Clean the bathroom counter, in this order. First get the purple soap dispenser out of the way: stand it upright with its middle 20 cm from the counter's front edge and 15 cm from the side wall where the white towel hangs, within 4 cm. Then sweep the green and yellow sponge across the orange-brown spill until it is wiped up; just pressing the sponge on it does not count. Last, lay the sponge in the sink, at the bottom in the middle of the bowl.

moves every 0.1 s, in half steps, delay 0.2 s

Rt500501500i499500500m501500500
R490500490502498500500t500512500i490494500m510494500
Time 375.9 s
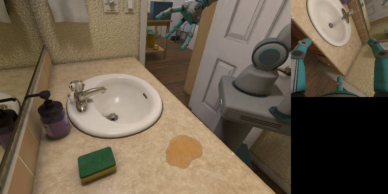C535 R533542451431569480439458567184t500394679i591553679m409553679e659463399

R474502470506496499500
R454502449509492496500t500510499i491495499m509495499
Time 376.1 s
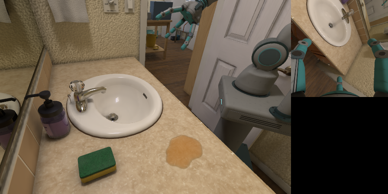C535 R533542451431569480439458567184t500396679i590552679m410552679e659463399

R439504432513488494500t500507499i491495499m509495499
R431504421515486493500t500506500i490494500m510494500
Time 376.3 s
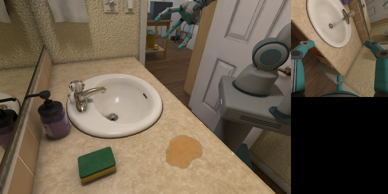C535 R529542447432571480437457565169t500406679i581547679m418547679e659463401

R428504417515486495500t500506500i490494500m510494500
R426504418514484498500t500506500i489494500m511494500
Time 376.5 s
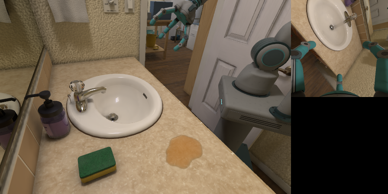C535 R522543439435574481432456559157t500410679i576544679m424544679e659462404

R426504418513484496500t500507500i490494500m510494500
R426504418513484496500t500508500i490494500m510494500
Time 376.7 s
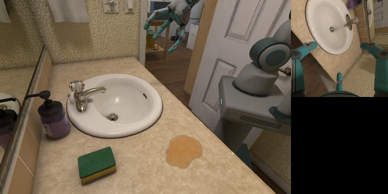C535 R514544430438576482428454552145t500414679i570540679m430540679e656461409

R426504416514484498500t500509500i496497500m504497500
R428506417512484498500t500509500i496497500m504497500
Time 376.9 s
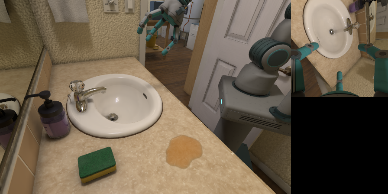C535 R506544421441579482424453545132t500418679i563537679m437537679e650460411

R428506417512484498500t500509500i497498500m503498500
R426506418511484496500t500503500i499500500m501500500
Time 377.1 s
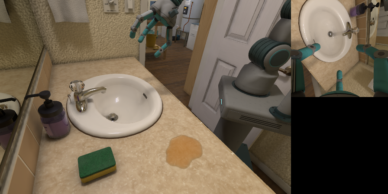C535 R498545412443581483421452538123t500424679i560535679m440535679e642460412

R426504418511484496500t500506500i487493499m513493499
R427504420512482498500t500504500i499500500m501500500
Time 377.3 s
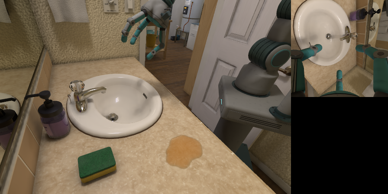C535 R490546403446582484418452531117t500430679i558533679m442533679e634460412

R427506420510482500500t500512499i487492498m513492498
R428506417510482498500t500501500i505503500m495503500
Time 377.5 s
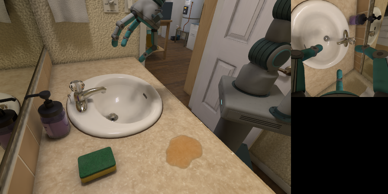C535 R482546394449584484415453523107t500432679i553531679m447531679e625461409

R426504418510484498500
R426506418510484500500
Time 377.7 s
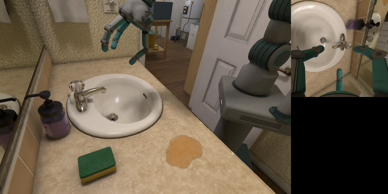C535 R474547385450586485413453515098t500438678i550529678m450529678e615463406

R429506419508482501500
R429504419508482501500
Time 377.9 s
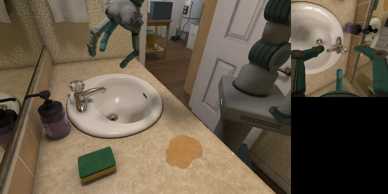C535 R466547376453587486412453508108t500435679i555532678m445532678e606466402

R429506421508482501500
R434510427508484501500
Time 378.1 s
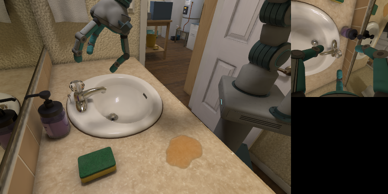C535 R458548367454588486411454500111t500434679i557533678m443533678e597471398

R440512436506486501500
R443516441504488501500
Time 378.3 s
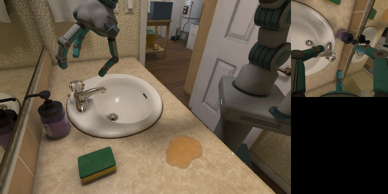C535 R450549358456588486411454493111t500434679i557533678m443533678e588477392

R446534449504490501500
R447554457504492501500
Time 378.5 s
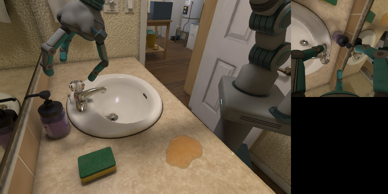C535 R444551351457589486412455487111t500434679i557533678m443533678e581485388

R456560469502494502500
R468554481
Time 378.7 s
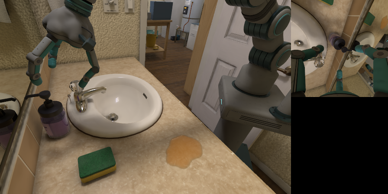C535 R438555346457589486412456483111t500434679i557533678m443533678e574494383

R482534493
hold
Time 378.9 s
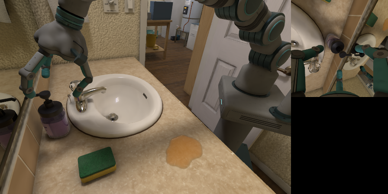C535 R434562343458590487412456481111t500434679i557533678m443533678e568503380

hold
R500498500
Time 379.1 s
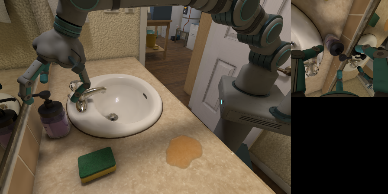C535 R432565342457589486413455481111t500434679i557533678m443533678e566506380

Rt500502500i498499500m502499500
R498516498t500505500i496497500m504497500
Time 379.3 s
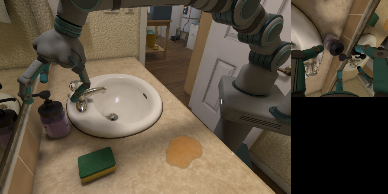C535 R432565342457589486413455481111t500434679i557533678m443533678e566506380

R493538497
R491560496t500502500
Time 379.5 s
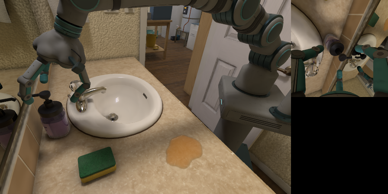C535 R432565342457589486413455481110t500435679i556532678m444532678e566506380

R489566496t500511498i486492498m514492498
R491562497t500503500i497499500m503499500
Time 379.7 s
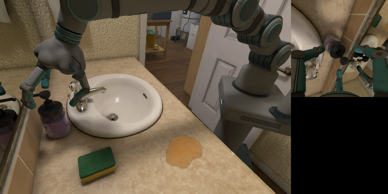C535 R431571342457589486413455481103t500439679i554530678m446530678e566507379

R494548499t500499501i501501501m499501501
R496526499t500495501
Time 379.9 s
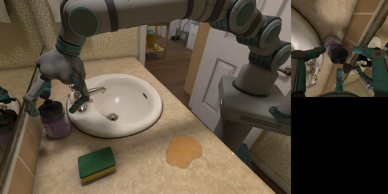C535 R430578341457589486413455481090t500444678i547527678m453527678e564510379

R500510500
hold
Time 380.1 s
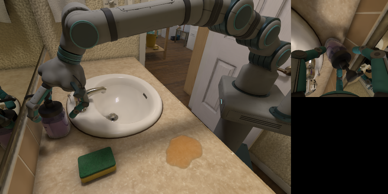C535 R430583341457589486413455481096t500442679i550529679m450529679e564512379

hold
Rt500502500i498499500m502499500
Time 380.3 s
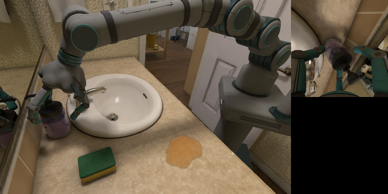C535 R430583341457589486413455481099t500440679i551529679m449529679e564513379

R500500500t500512500i489494500m511494500
Rt500512500
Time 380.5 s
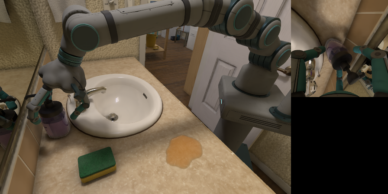C535 R430583341457589486413455481099t500440679i551529679m449529679e564513379

Rt500512500i489494500m511494500
Rt500512500i489493500m511493500
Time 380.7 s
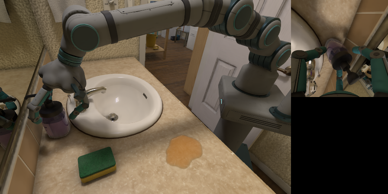C535 R430583341457589486413455481086t500447679i546526679m454526679e564513379

Rt500512500i489493500m511494500
Rt500502499i498499499m503498499
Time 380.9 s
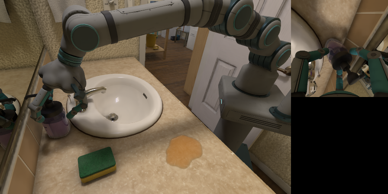C535 R430583341457589486413455481072t500454679i540523679m460523679e564513379

Rt500509496i488493494m513493494
Rt500517493i478487489m523487489
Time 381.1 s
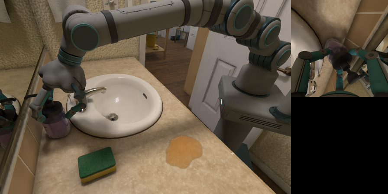C535 R430583341457589486413455481068t500457680i538522681m462522681e564513379

Rt500521492i472484487m528484487
hold
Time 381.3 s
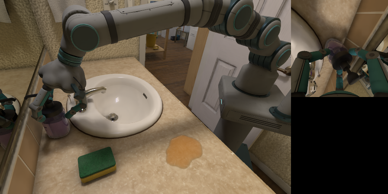C535 R430583341457589486413455481067t500457679i537521679m462522679e564513379

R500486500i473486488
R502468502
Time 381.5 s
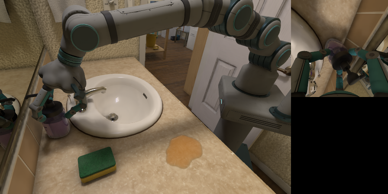C535 R430583341457589486413455481066t500458678i537521679m463522679e564513379

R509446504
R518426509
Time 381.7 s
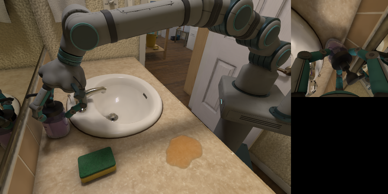C535 R430582341457589486413455481064t500458678i537520679m462520679e564513379

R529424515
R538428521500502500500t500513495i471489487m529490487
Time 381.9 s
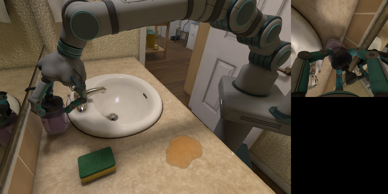C535 R431576342457589486413455481061t500462677i537519679m463518679e565510379

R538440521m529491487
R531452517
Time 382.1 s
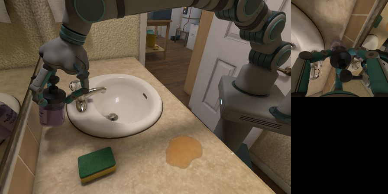C535 R435568344457589486413455481060t500463677i537519679m463518679e568503381

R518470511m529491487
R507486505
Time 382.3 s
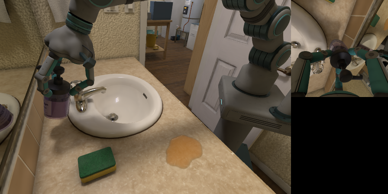C535 R439562346456589486413454482060t500463677i537519679m463518679e572496383

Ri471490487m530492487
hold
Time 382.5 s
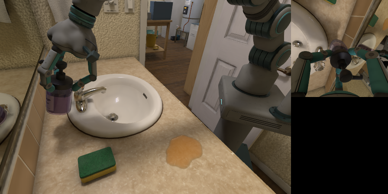C535 R440559347456589486413455482060t500463677i537519679m463518679e575493384

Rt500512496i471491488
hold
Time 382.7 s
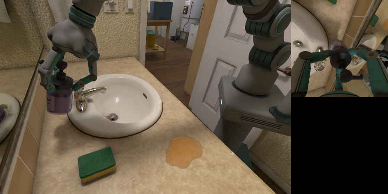C535 R440560347457589486413455482060t500464677i537519679m463519679e575493384

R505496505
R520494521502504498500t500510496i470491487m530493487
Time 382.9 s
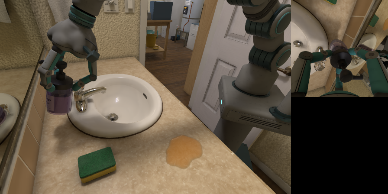C535 R440560347457589486413455482060t500464677i537519679m463519679e575493384

R538488542503506495500
R554486561503508493500
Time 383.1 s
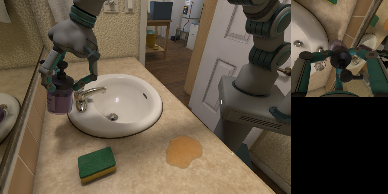C535 R441560348457589487412455482060t500464677i537519679m463519679e575493384

R563484576503510491500
R566484584504512491500
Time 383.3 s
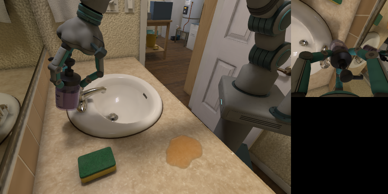C535 R446559353459590489411457484060t500464677i537519679m463519679e578488386

R567484588504512489500t500509497i470492487m530494487
R563486590504512489500
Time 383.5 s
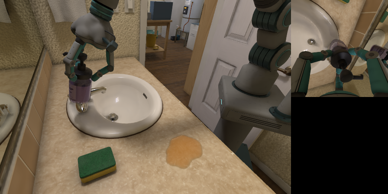C535 R453557362461592491409460487060t500464677i537519679m463519679e584482390

R559486591504514489500
R556488594504514489500t500508498i469492487
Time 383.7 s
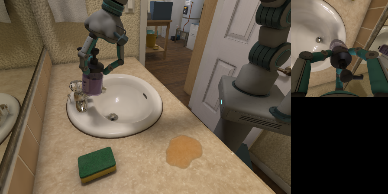C535 R461556372464593494407463491060t500464677i537520679m464520679e590477394

R552490596502514489500
R546492599502514489500
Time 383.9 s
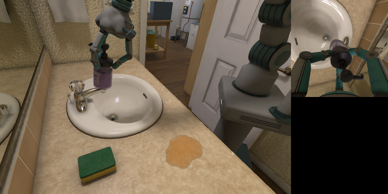C535 R467555382467594497406467495060t500464677i538520679m464520679e595473398

R539492603502514489500t500507497i468493487m530494487
R531494606502514489500
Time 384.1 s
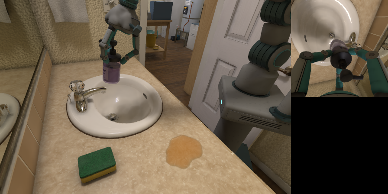C535 R473554393470595499405470500060t500464677i538520679m464520679e599470402

R524494608503516491500t500506498m531494487
R513498607501516494500
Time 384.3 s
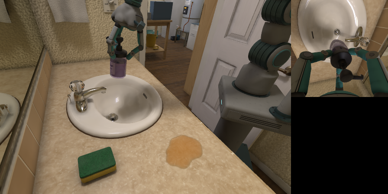C535 R477554404473596501404473505060t500464677i537520679m463520679e601469405

R503502609501516494500t500505498
R491504609501516494500
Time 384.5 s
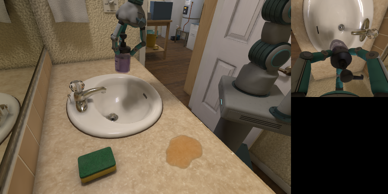C535 R479553416476597502404476511060t500464677i537520679m463520679e602468408

R479506607501516496500i468493486
R468510603502516500500t500505498m531495486
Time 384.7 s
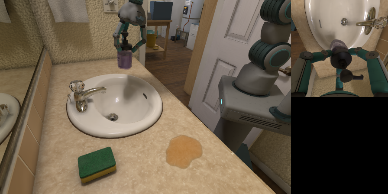C535 R479554428478598503404478516060t500464677i537520679m463520679e601469411

R459512601502516500500i468494486
R453512598502514500500
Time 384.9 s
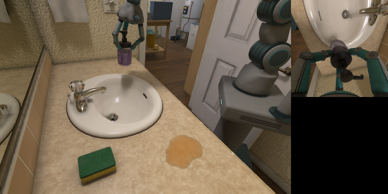C535 R477555440480598505405479522060t500464677i537520679m463520679e596471414

R451514598500514502500t500504499i467494486m531494487
R450514596500514502500
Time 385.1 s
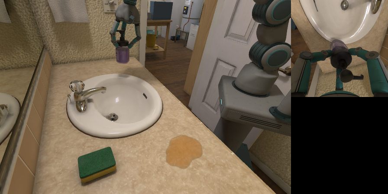C535 R472557451481598506406480528060t500464677i537521679m463520678e590474417

R452514596502514502500
R453518590502514502500
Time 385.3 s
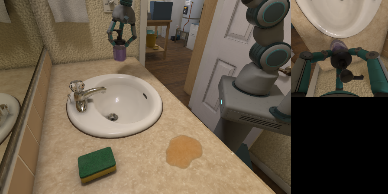C535 R466559462481598507408480533060t500464677i537521679m463520678e583480421

R456524583500514502500
R461542568500510502500
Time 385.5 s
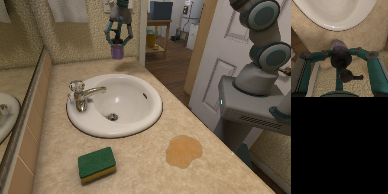C535 R461560473482598508409480537060t500464677i537521679m463520678e575487426

R468556548502506502500
R478566526
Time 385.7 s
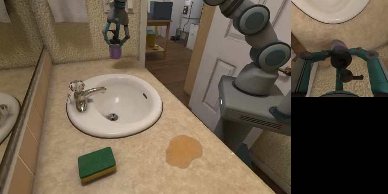C535 R457564481482598508411480542060t500464677i537521679m463520678e569496431

R486562511
R492546503
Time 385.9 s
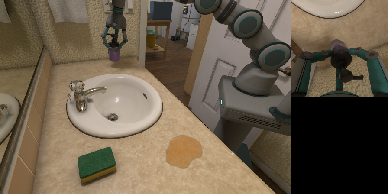C535 R454571486482598509412480543060t500464677i537521679m463520678e564504434

R498530500
R500510500
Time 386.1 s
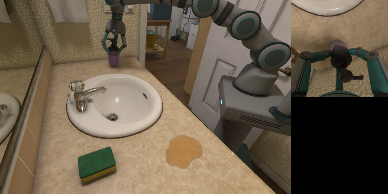C535 R452578487482598509412480543060t500464677i537521679m463520678e562507434

hold
hold
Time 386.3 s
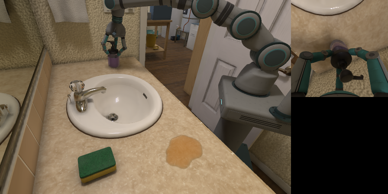C535 R452581487482598510412479543060t500464677i537521679m463520678e562508434

hold
Ri469491487m530492488
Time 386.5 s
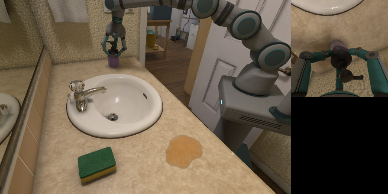C535 R452581487482598510412479543060t500464677i537521679m463520678e562508434

R500500500t500502499i485496495m514496495
Rt500499500i500501500m500501500
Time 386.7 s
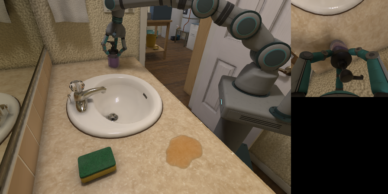C535 R452581487482598510412479543060t500464677i537521679m463520678e562507434

Rt500498500i502502500m498502500
Rt500496500i503502500m497503500
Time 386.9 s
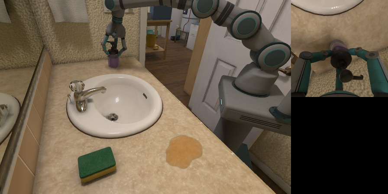C535 R452581487481598510412479543061t500464677i537521679m462520679e562508434

Rt500487501i509506500m491506500
Rt500476501i517510499m481512499
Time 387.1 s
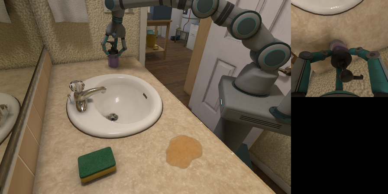C535 R452581487481598510412479543065t500462677i539522679m460522679e562508434

Rt500479501i514508500m486509500
Rm492505500
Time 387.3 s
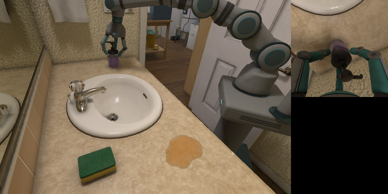C535 R452581487481598510412479543078t500454678i544525679m456525679e562507434

Rm499501500
hold
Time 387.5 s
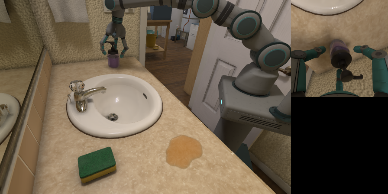C535 R452581487481598510412479543105t500439678i554531679m445532679e562507434

R502486500t500499500
R504464497
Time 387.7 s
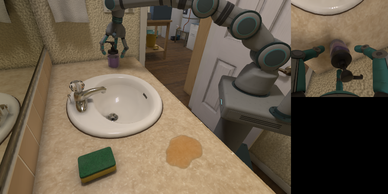C535 R452581487481598510412479543107t500437678i555532679m444532679e562507434

R506440497
R509426494
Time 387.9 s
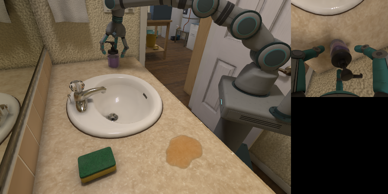C535 R452579487482598510412479543107t500437678i555532679m445532679e562507434

R517416491
R524412487
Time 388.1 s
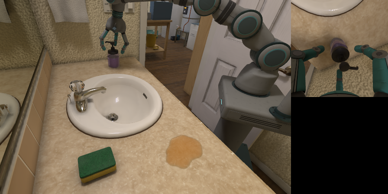C535 R453572486481598510412479543107t500437678i555532679m445532679e563505434

R528418487
R528432485
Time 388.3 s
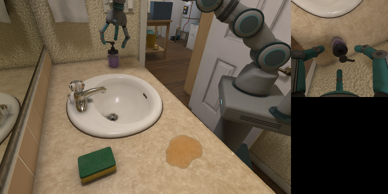C535 R455562485481598510412479543107t500437678i555532679m445532679e565502433

R518456489
R507480495
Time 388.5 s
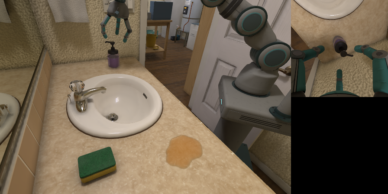C535 R458554484481598510412479543107t500437678i555532679m445532679e568497432

R502498500
hold
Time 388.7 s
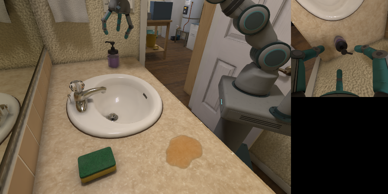C535 R460550482481598510412479543107t500437678i555532679m445532679e570494431

Rt500499500i501501500m499501500
R501500486500498500500t500497500i503502500m497502500
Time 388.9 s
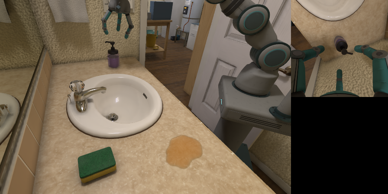C535 R460550482481598510412479543107t500437678i555532679m445532679e570494431

R506504464500494502500
R509506437501490504500
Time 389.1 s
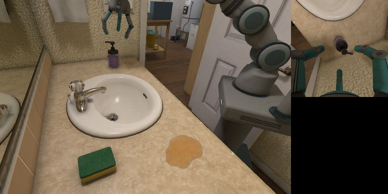C535 R460550482482598510412479543108t500436678i555532679m444532679e570494431

R511508415501486504500
R512510400501482504500
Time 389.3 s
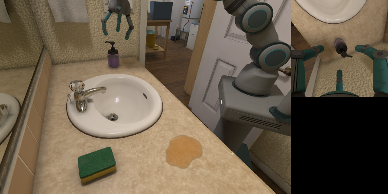C535 R461551477480598509411478540113t500434678i557533679m442533679e572491430

R514512398501482504500
R512512398501482504500
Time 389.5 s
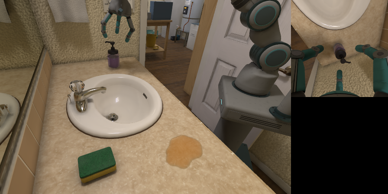C535 R462551467478597509409476535113t500434678i558533679m442533679e577486425

R512512396500482502500
R512514396500484502500
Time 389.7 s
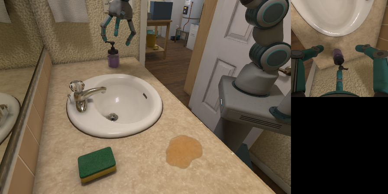C535 R463553455476597508407475528113t500434678i558533679m442533679e582481421

R512514396498484502500
R512514398498482502500
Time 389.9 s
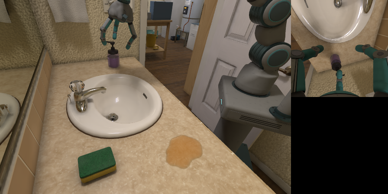C535 R464554444475596507406474522113t500434678i558533679m442533679e585478417

R512514398498482502500
R512514396498484502500
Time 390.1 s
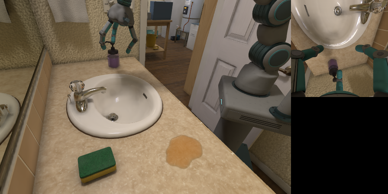C535 R465556432473596505405473516113t500434678i558533679m442533679e589475413

R512516396498484502500
R510516397498484502500
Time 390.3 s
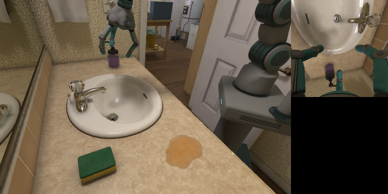C535 R467558421472596503405472510113t500434678i558533679m442534679e591474410

R510516397498484500500
R510518399498484500500
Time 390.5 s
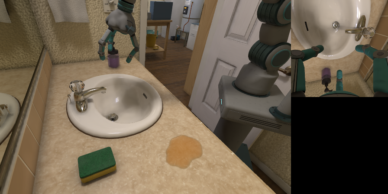C535 R468559410471596501404471504113t500434678i558533679m442534679e593473407

R510518399498484500500
R510518397498484500500
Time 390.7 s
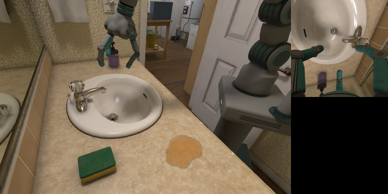C535 R469561398471596499404471498113t500434678i558533679m442534679e594473404

R508518397498484500500e495500470
R508518399498484500500
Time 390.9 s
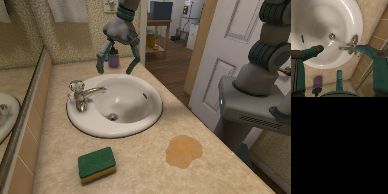C535 R470564387471596498405471493113t500434678i558533679m442534679e595473401

R510520399498484498500
R508518397498484498500
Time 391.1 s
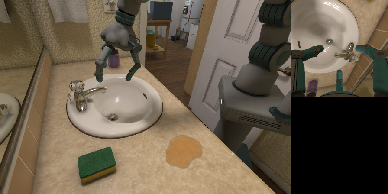C535 R471566375471596496405471487113t500434678i558533679m442534679e594473397

R508520397498484500500
R508518399498486500500
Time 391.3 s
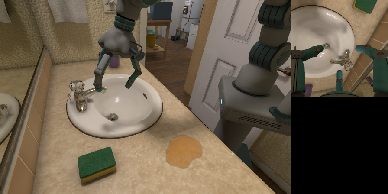C535 R472568364472596494406471482113t500434678i558533679m442534679e593474394

R508518399498486498500
R508520399498484498500
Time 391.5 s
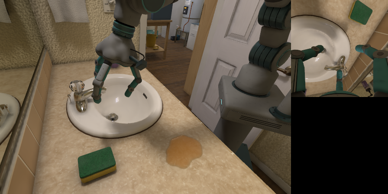C535 R473570352472596492407471476113t500434678i558533679m442534679e592476390

R508522397498484498500
R506522399500486498500
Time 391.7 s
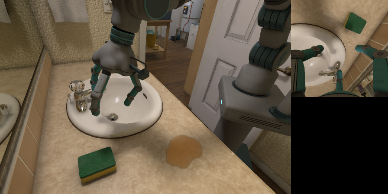C535 R474572341474596490408472471113t500434678i558533679m442534679e591479385

R507522401500486498500
R507518413498488500500
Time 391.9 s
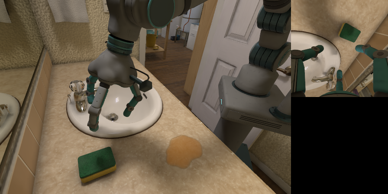C535 R474575330475596489410472466113t500434678i558533679m442534679e589482381

R504514434498490500500
R501508461
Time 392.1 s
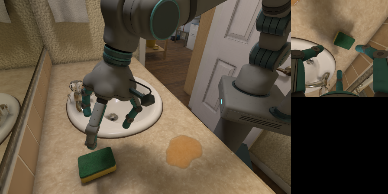C535 R475577319476596488412473462113t500434678i558533679m442534679e586486375

R501502484
hold
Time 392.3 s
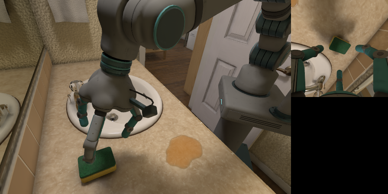C535 R475578313477596487413473459113t500434678i558533679m442534679e585490372

hold
hold
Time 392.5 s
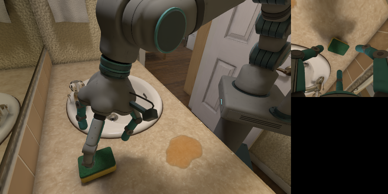C535 R476578311477596487413473459113t500434678i558533679m442534679e585491371

hold
R496518499502500498500t500505500i496498500m504497500
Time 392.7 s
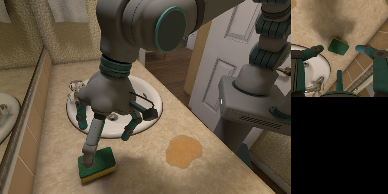C535 R476578312477596486413473459113t500434678i558533679m442534679e585490371

R489536496503500495500
R487556494505500493500t500505500i496498500m504497500
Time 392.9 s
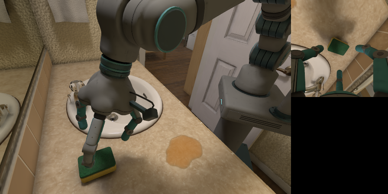C535 R475579312477596486413473459113t500434678i558533679m442533679e585490371

R484560493505500493500t500505500i496497500m505498500
R489564494503500493500t500505500i496497500m505498500
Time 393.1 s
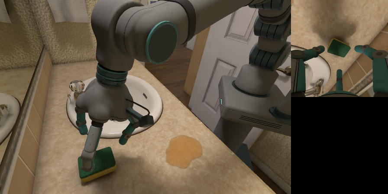C535 R474584311479597488412476458106t500438678i555532679m445531679e583494369

R493554495t500505500i496497500m504498500
R498540498t500504500i495498500m504497500
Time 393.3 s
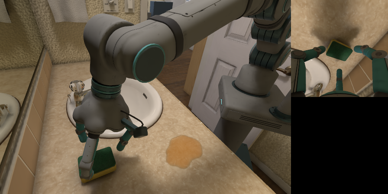C535 R473591310482598490412479458101t500441678i553530679m447530679e579500367

R500530500t500504500i495498500m504497500
R500516500t500504500i495498500m504498500
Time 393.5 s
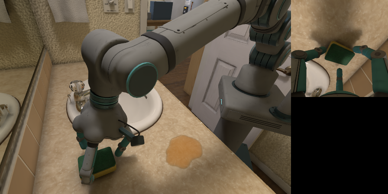C535 R472597310483598490411480458095t500444678i551529679m450529679e577503366

Rt500504500i495497500m504498500
Rt500504500i495497500m504498500
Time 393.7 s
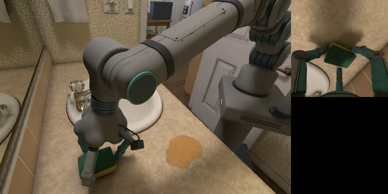C535 R472599310483598490411480458089t500446678i547528679m452527679e577504365

Rt500504500i495497500m504498500
Rt500504500i495497500m504498500
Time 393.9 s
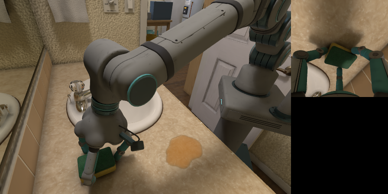C535 R472600310482598490412480458084t500449679i545526679m454526679e577505365

Rt500504500i495497500m504498500
Rt500504500i495497500m504498500
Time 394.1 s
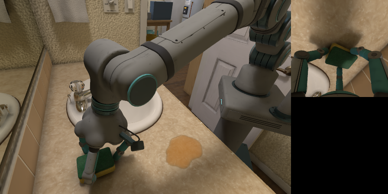C535 R472600310482598490412480458078t500451678i542524679m457525679e577505365

Rt500504500i495497499m504497500
Rt500504500i495497499m504497500
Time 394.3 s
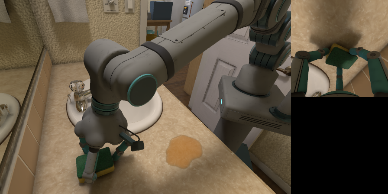C535 R472600310482598490412480458074t500453679i539523679m459524679e577505365

Rt500505500i495497500m505497500
Rt500505500m505497500
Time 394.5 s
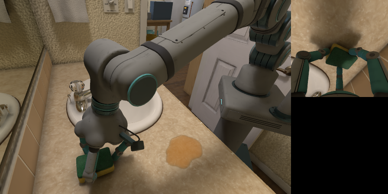C535 R472600310482598490412480458070t500455679i537522679m460523679e577505365

Rt500509500i492495500m508496500
Rt500513499i488493499m512493499
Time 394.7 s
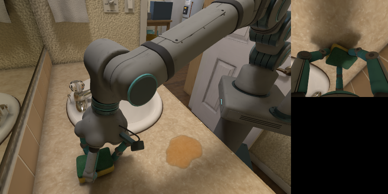C535 R472600310482598490412480458066t500457679i536521680m462522679e577505365

Rt500514499i487492499m513493499
Rt500504499i495497498m505497498
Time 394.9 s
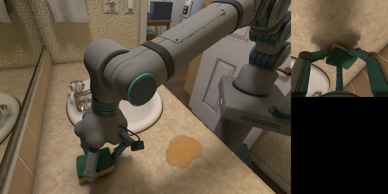C535 R472599310482598490412480458061t500460680i534520680m464521680e577504365

Rt500507497i490494495m510494496
Rt500510496i487492494m513492495
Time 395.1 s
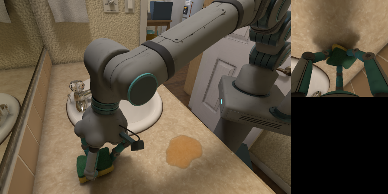C535 R472599310482598490412480458052t500465680i530518681m468519681e577504365

R500500500
R502480502500498500500
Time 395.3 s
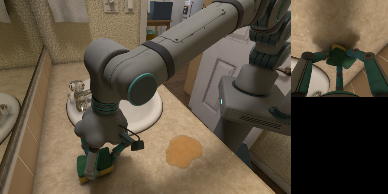C535 R472599310482598490412480458051t500465679i529517680m468518680e577504365

R509458503500496500500
R531456513500486500500
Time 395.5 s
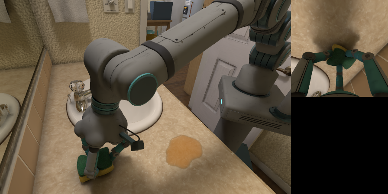C535 R472599310482598490412480458044t500468679i527516679m472517679e577504365

R557472524500474500500
R575484533500468500500
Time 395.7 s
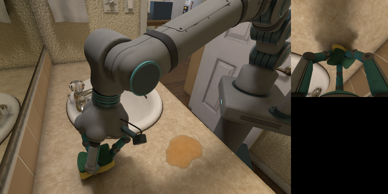C535 R474594310482598489413479456043t500468679i526515679m472516679e578502366

R582490536502464498500
R586500535502462498500
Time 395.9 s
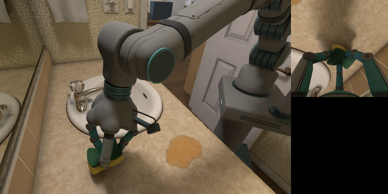C535 R481592314483598487418479446042t500468679i526515679m473516679e582495369

R586506535502462498500
R586508537502462498500
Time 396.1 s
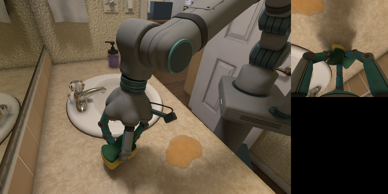C535 R490591318486598485427479435042t500468679i525515679m473516679e588487373

R584508536500462498500
R573508532500468498500
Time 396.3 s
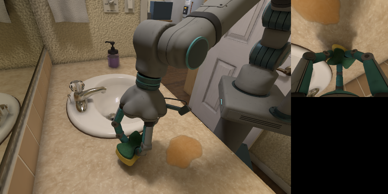C535 R500592321488598483437479425042t500468679i525515679m473516679e594481377

R557508524502476498500
R533506514502484500500
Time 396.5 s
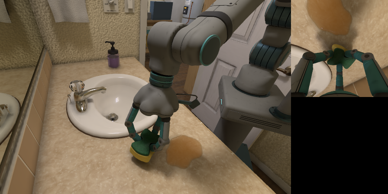C535 R509593325490598481448479417042t500468679i525515679m473516679e599476381

R513502506
hold
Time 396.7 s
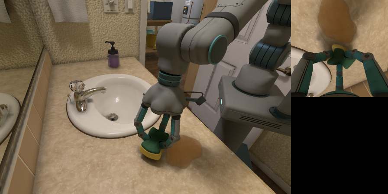C535 R515594327492598481455479413042t500468679i525515679m473516679e603474384

hold
R500504500500500498500
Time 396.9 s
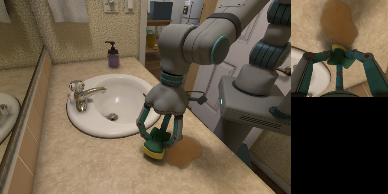C535 R515594328492598481457480412042t500468679i525515679m473516679e604473384

R502520500
R508534497
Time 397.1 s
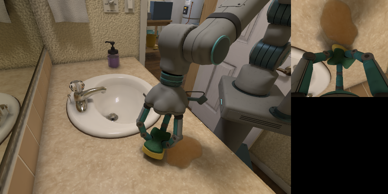C535 R515594328492598481457480412042t500468679i525515679m473516679e604473384

R530528486
R550512475
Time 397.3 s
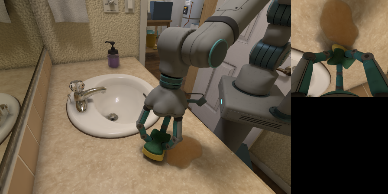C535 R516597328493598481456480412042t500468679i525515679m473516679e603474384

R563506468
R566504470
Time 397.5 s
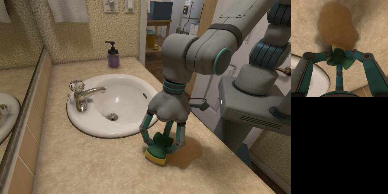C535 R520599325493598481456480412042t500468679i525515679m473516679e603474383

R568504469
R567504468
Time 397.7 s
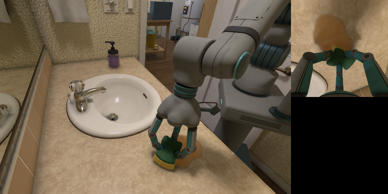C535 R526600322492598481456480412042t500468679i525515679m473516679e607473383

R567502468
R568502473
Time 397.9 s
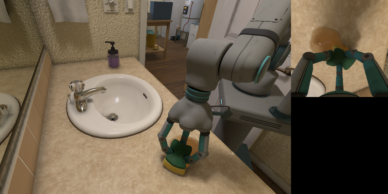C535 R533600319492598481456480412042t500468679i525515679m473516679e611471383

R566504496
R561502522
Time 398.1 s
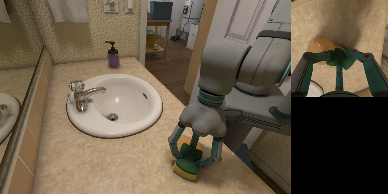C535 R541600315492598481456480412042t500468679i525515679m473516679e614470383

R549502546
R533502561
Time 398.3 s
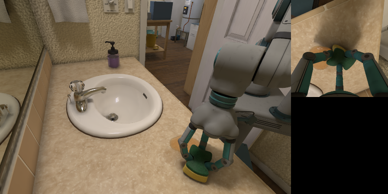C535 R547600316492598481457479412042t500468679i525515679m473516679e618469385

R503502562
R476504559
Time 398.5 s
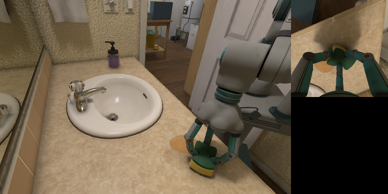C535 R552600321492598481457479412042t500468679i525515679m473516679e622467389

R454504549
R440502539
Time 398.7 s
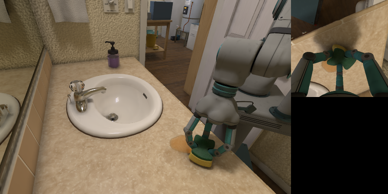C535 R551600327492598480457479412042t500468679i525515679m473516679e624465393

R433502534
R433502534
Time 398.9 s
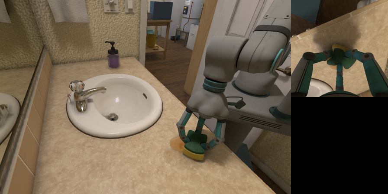C535 R546600332493598480457479412042t500468679i526515679m473516679e622466394

R433502534
R435498534
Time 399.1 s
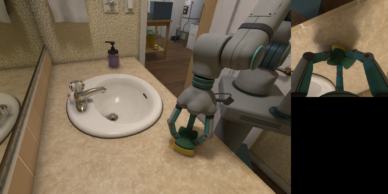C535 R539600336493598480457480412042t500468679i526515679m473516679e619467393

R443478531500502502500
R452452527498504502500
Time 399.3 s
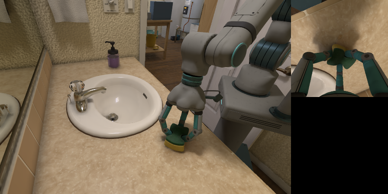C535 R532600339493598481457480412042t500468679i526515679m473516679e615468392

R465426523495508505500
R478416522495512505500
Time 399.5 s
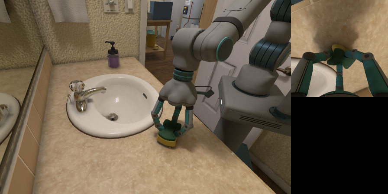C535 R526597343493598480456479413042t500468679i525515679m473516679e612468393

R484422521494514503500
R489440518494514503500
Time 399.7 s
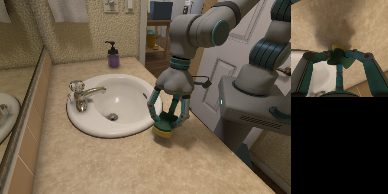C535 R523588345490597478453476415042t500468679i525515679m473516679e614467395

R494466511
R498488502498502500500
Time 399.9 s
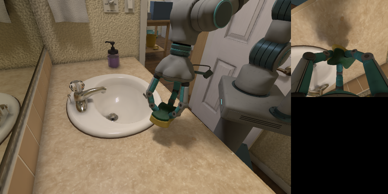C535 R521580347488596476449474418042t500468679i525515679m473516679e618465399

hold
hold
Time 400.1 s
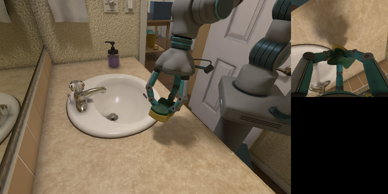C535 R521577348487596476447473419042t500468679i525515679m473516679e620464400

R498510480502506500500
R498524458504512497500
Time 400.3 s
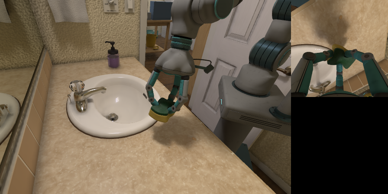C535 R521577348487596475447472420042t500468679i525515679m473516679e620464400

R499540437506516497500
R496550423508520497500
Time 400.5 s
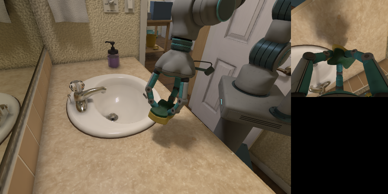C535 R520579345487596477445473421042t500468679i525515679m473516679e619464400

R496556423508522497500
R498558435504518497500
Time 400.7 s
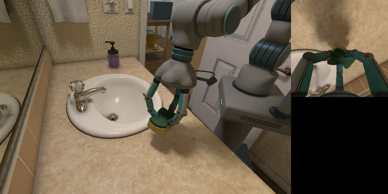C535 R520584338487597480439476424042t500468679i525515679m473516679e616466395

R501558461500510498500
R508554488500504500500
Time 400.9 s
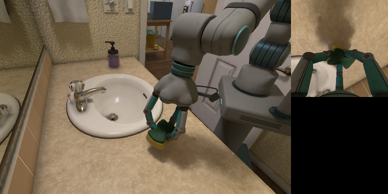C535 R520590329487598484433480429042t500468679i525515679m473516679e611469389

R528536509
R552514519
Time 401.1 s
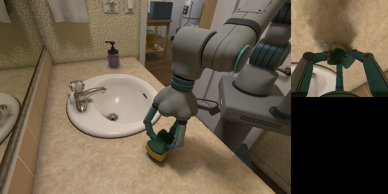C535 R520597326487598485430481431042t500468679i525515679m473516679e608472384

R568506526
R572504528
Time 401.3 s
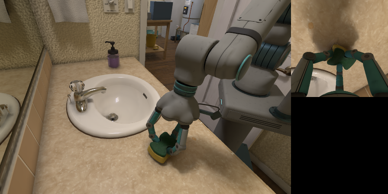C535 R524599327487598485430480431042t500469678i525515679m473516679e608472384

R572504528
R572504528
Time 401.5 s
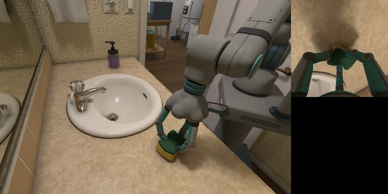C535 R531599330486598485430479431042t500469678i525515679m473516679e613470387

R570504528
R570502528
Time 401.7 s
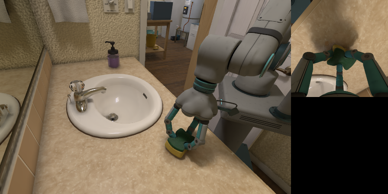C535 R539600333486598484430479431042t500469678i525515679m473516679e618467391

R570502530e539482536
R561504532
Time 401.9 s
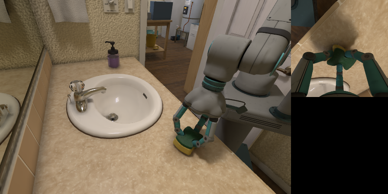C535 R546600335486598484431479431042t500469678i525515679m473516679e623465395

R515504528
R471504519
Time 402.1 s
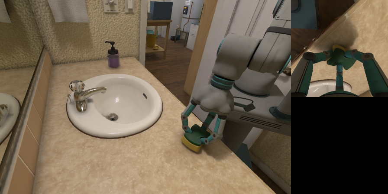C535 R553600338486598484431479431042t500469678i525515679m473516679e628464399

R444502504
R431502488
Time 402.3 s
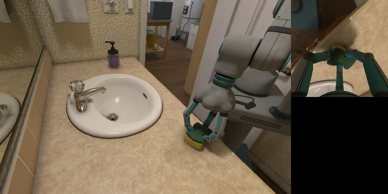C535 R553600341486598484431479431042t500469679i525515679m473516679e630463402

R427502481
R430498482
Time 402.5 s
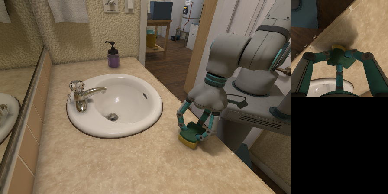C535 R547600341487598484430480431042t500468679i526514679m473516679e627463399

R438478485498500502500
R448454491496502503500
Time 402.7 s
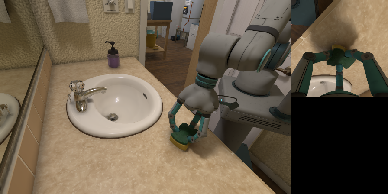C535 R539600338487598485430480431042t500468679i526514679m473516679e621465395

R462428501495504505500
R474414511495506507500
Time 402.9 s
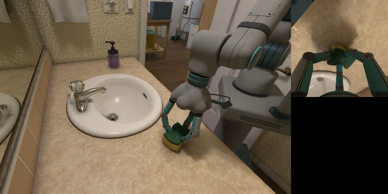C535 R533597337487598484430479431042t500469679i525515679m473516679e618466393

R482420515495506507500
R489440516495506505500
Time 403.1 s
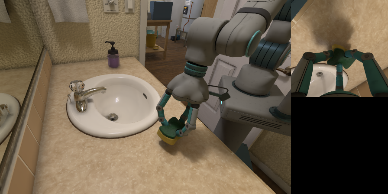C535 R529588337484597482430476433042t500469679i525515679m473516679e619465394

R494466511
hold
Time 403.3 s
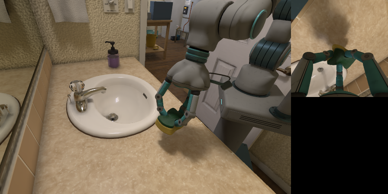C535 R527580339482596481429473435042t500469679i525515679m473516679e623463398

hold
hold
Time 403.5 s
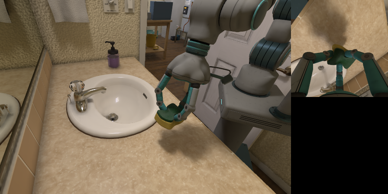C535 R527577340481596480428472436042t500469679i525515679m473516679e625463400

R487502521500504500500
R471504544500508500500
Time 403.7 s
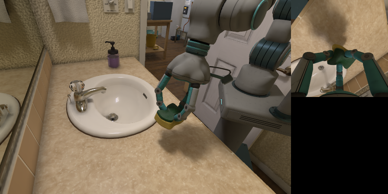C535 R527577340481596480428472436042t500469679i525515679m473516679e625463400

R457508567498512500500
R448510583498514502500
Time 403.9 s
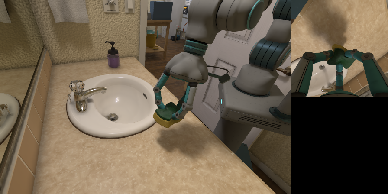C535 R525578343481596480427472438042t500469679i525515679m473516679e624463400

R441510590498514502500
R439510592500516502500
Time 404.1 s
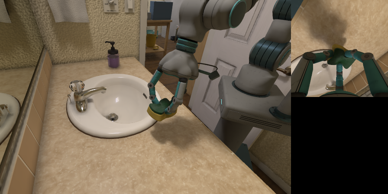C535 R519579351479596480424472442042t500469679i525515679m473516679e623463401

R441512592500518502500
R441510592501516504500
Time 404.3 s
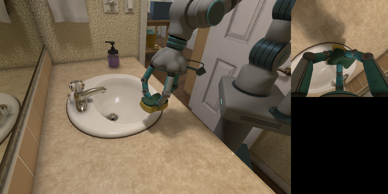C535 R513580361478596481421471446042t500469679i525515679m473516679e620463402

R441512592501516504500
R439512592500516502500
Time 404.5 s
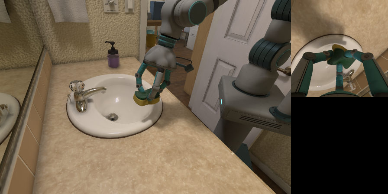C535 R506581371476595482418470451042t500469679i525515679m473516679e617464403

R441516590500516502500
R440522586501516504500
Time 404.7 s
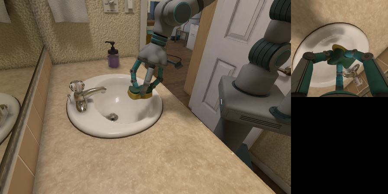C535 R500582381474595483415469456042t500469679i525515679m473516679e613465404

R443544569500514502500
R446566550500512502500
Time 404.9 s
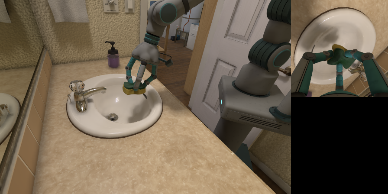C535 R493584391473595484413469461042t500469679i525515679m473516679e608467405

R456582526502506502500
R465590506502502500500
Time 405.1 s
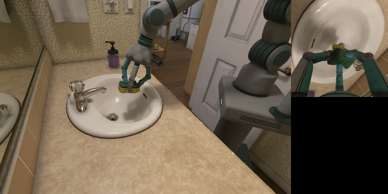C535 R487590398472595485411469466042t500469679i525515679m473516679e601470406

R473594495502502500500
R476594490502502500500
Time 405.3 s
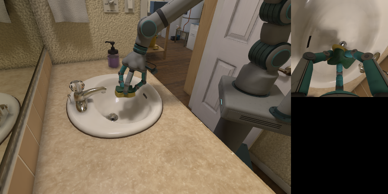C535 R482599401472595486411469467042t500469679i525515679m473516679e594474406

R477588486
R479578485
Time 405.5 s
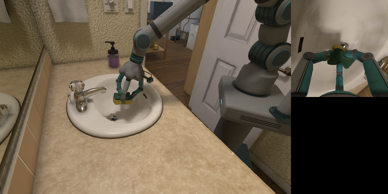C535 R479610400473595487410470468042t500469679i525515679m473516679e587479405

R486556490500500500500
R491536494
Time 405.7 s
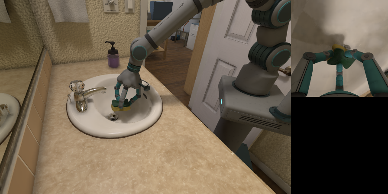C535 R476619399473596487410471468042t500469679i525515679m473516679e581485404

R495516495
hold
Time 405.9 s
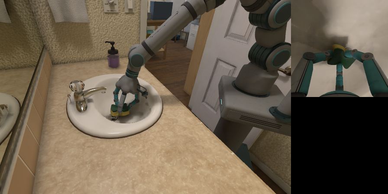C535 R475625398474596487410471468042t500469679i525515679m473516679e577489403

hold
hold
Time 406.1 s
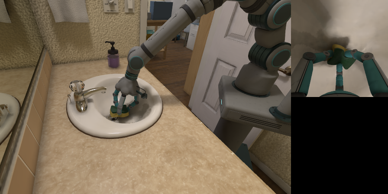C535 R475626398474596487410471468042t500469679i525515679m473515679e575490403

R500496500t500506498m507496497
R500494500t500498499i500500498m500500498
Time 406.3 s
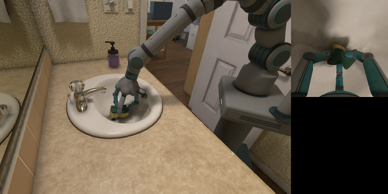C535 R475626398473596487410471468042t500469679i525515679m473515679e576490402

R500490500t500484500i514508500m487508500
R500486502t500476500i523513500m479512500
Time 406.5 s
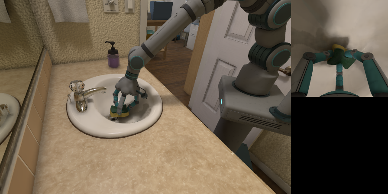C535 R475626398473596487410471468042t500468679i525515679m473516679e576490403

R507468503t500479500i521512500m481511500
R516450507500500502500i515508500m487508500
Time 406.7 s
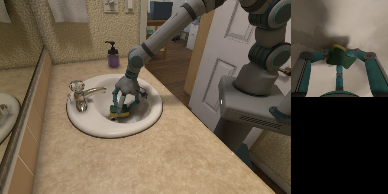C535 R475625398473596487410471468063t500457679i534520679m464520679e576490403

R522428510t500496500i505503500m495503500
R527414513498500502500t500501500m499500500
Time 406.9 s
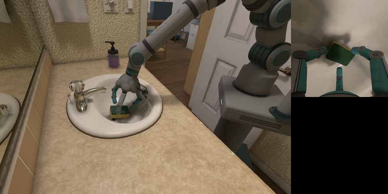C535 R476620398473595487410470468092t500443679i548528679m452528679e578488403

R529406513t500501500
R533406514m501500500
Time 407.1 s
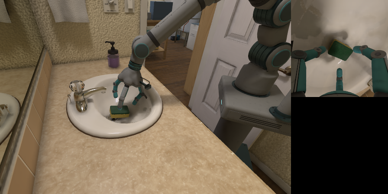C535 R478612400471595487411469468098t500441679i551529679m449529679e583483404

R535404516500498500500
R538402518498500502500
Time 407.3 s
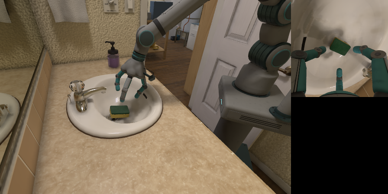C535 R482602401471595486411468468097t500442679i551529679m449529679e590477406

R538406518
R537412516500500500500
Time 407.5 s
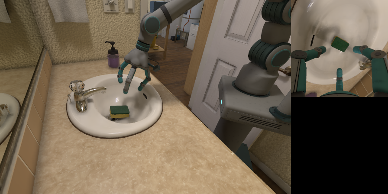C535 R486591403470594486411467468097t500442679i551529679m450529679e597472407

R529432513
R520454509
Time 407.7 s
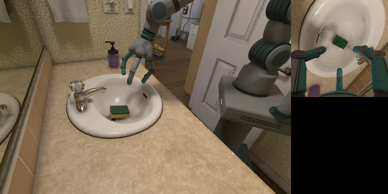C535 R490581405469594486412466468097t500442679i551529679m450529679e606468408

R511480504
R502492502
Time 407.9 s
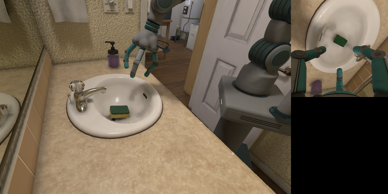C535 R493574406468594486412465468097t500442679i551529679m450529679e612465409

hold
hold
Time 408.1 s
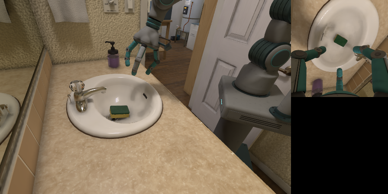C535 R494572407469594486412466468097t500442679i551529679m450529679e614464410

hold
hold
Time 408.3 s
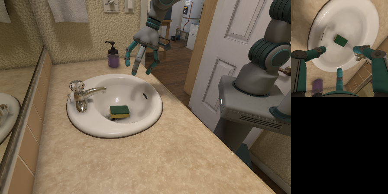C535 R494572407469594486412466468097t500442679i551529679m450529679e614464410

hold
hold
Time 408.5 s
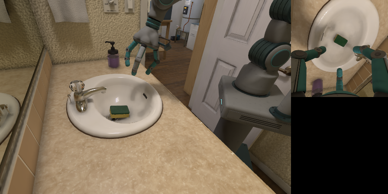C535 R494572407469594486412466468097t500442679i551529679m450529679e614464410

hold
hold
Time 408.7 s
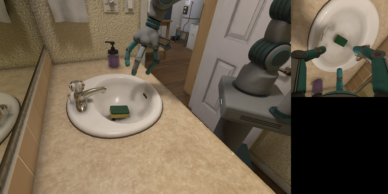C535 R494572407469594486412466468097t500442679i551529679m450529679e614465410

hold
hold
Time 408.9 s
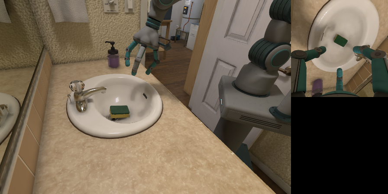C535 R494572407469594486412466468097t500442679i551529679m450529679e614465410

hold
hold
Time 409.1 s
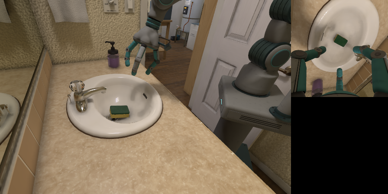C535 R494572407469594486412466468097t500442679i551529679m450529679e614465410

hold
hold
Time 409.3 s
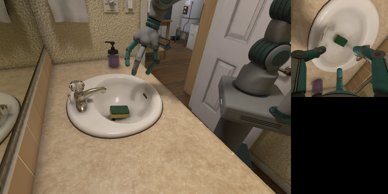C535 R494572407469594486412466468097t500442679i551529679m450529679e614465410

hold
hold
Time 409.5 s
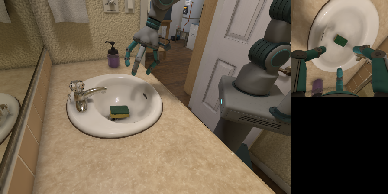C535 R494572407469594486412466468097t500442679i551529679m450529679e614465410

done
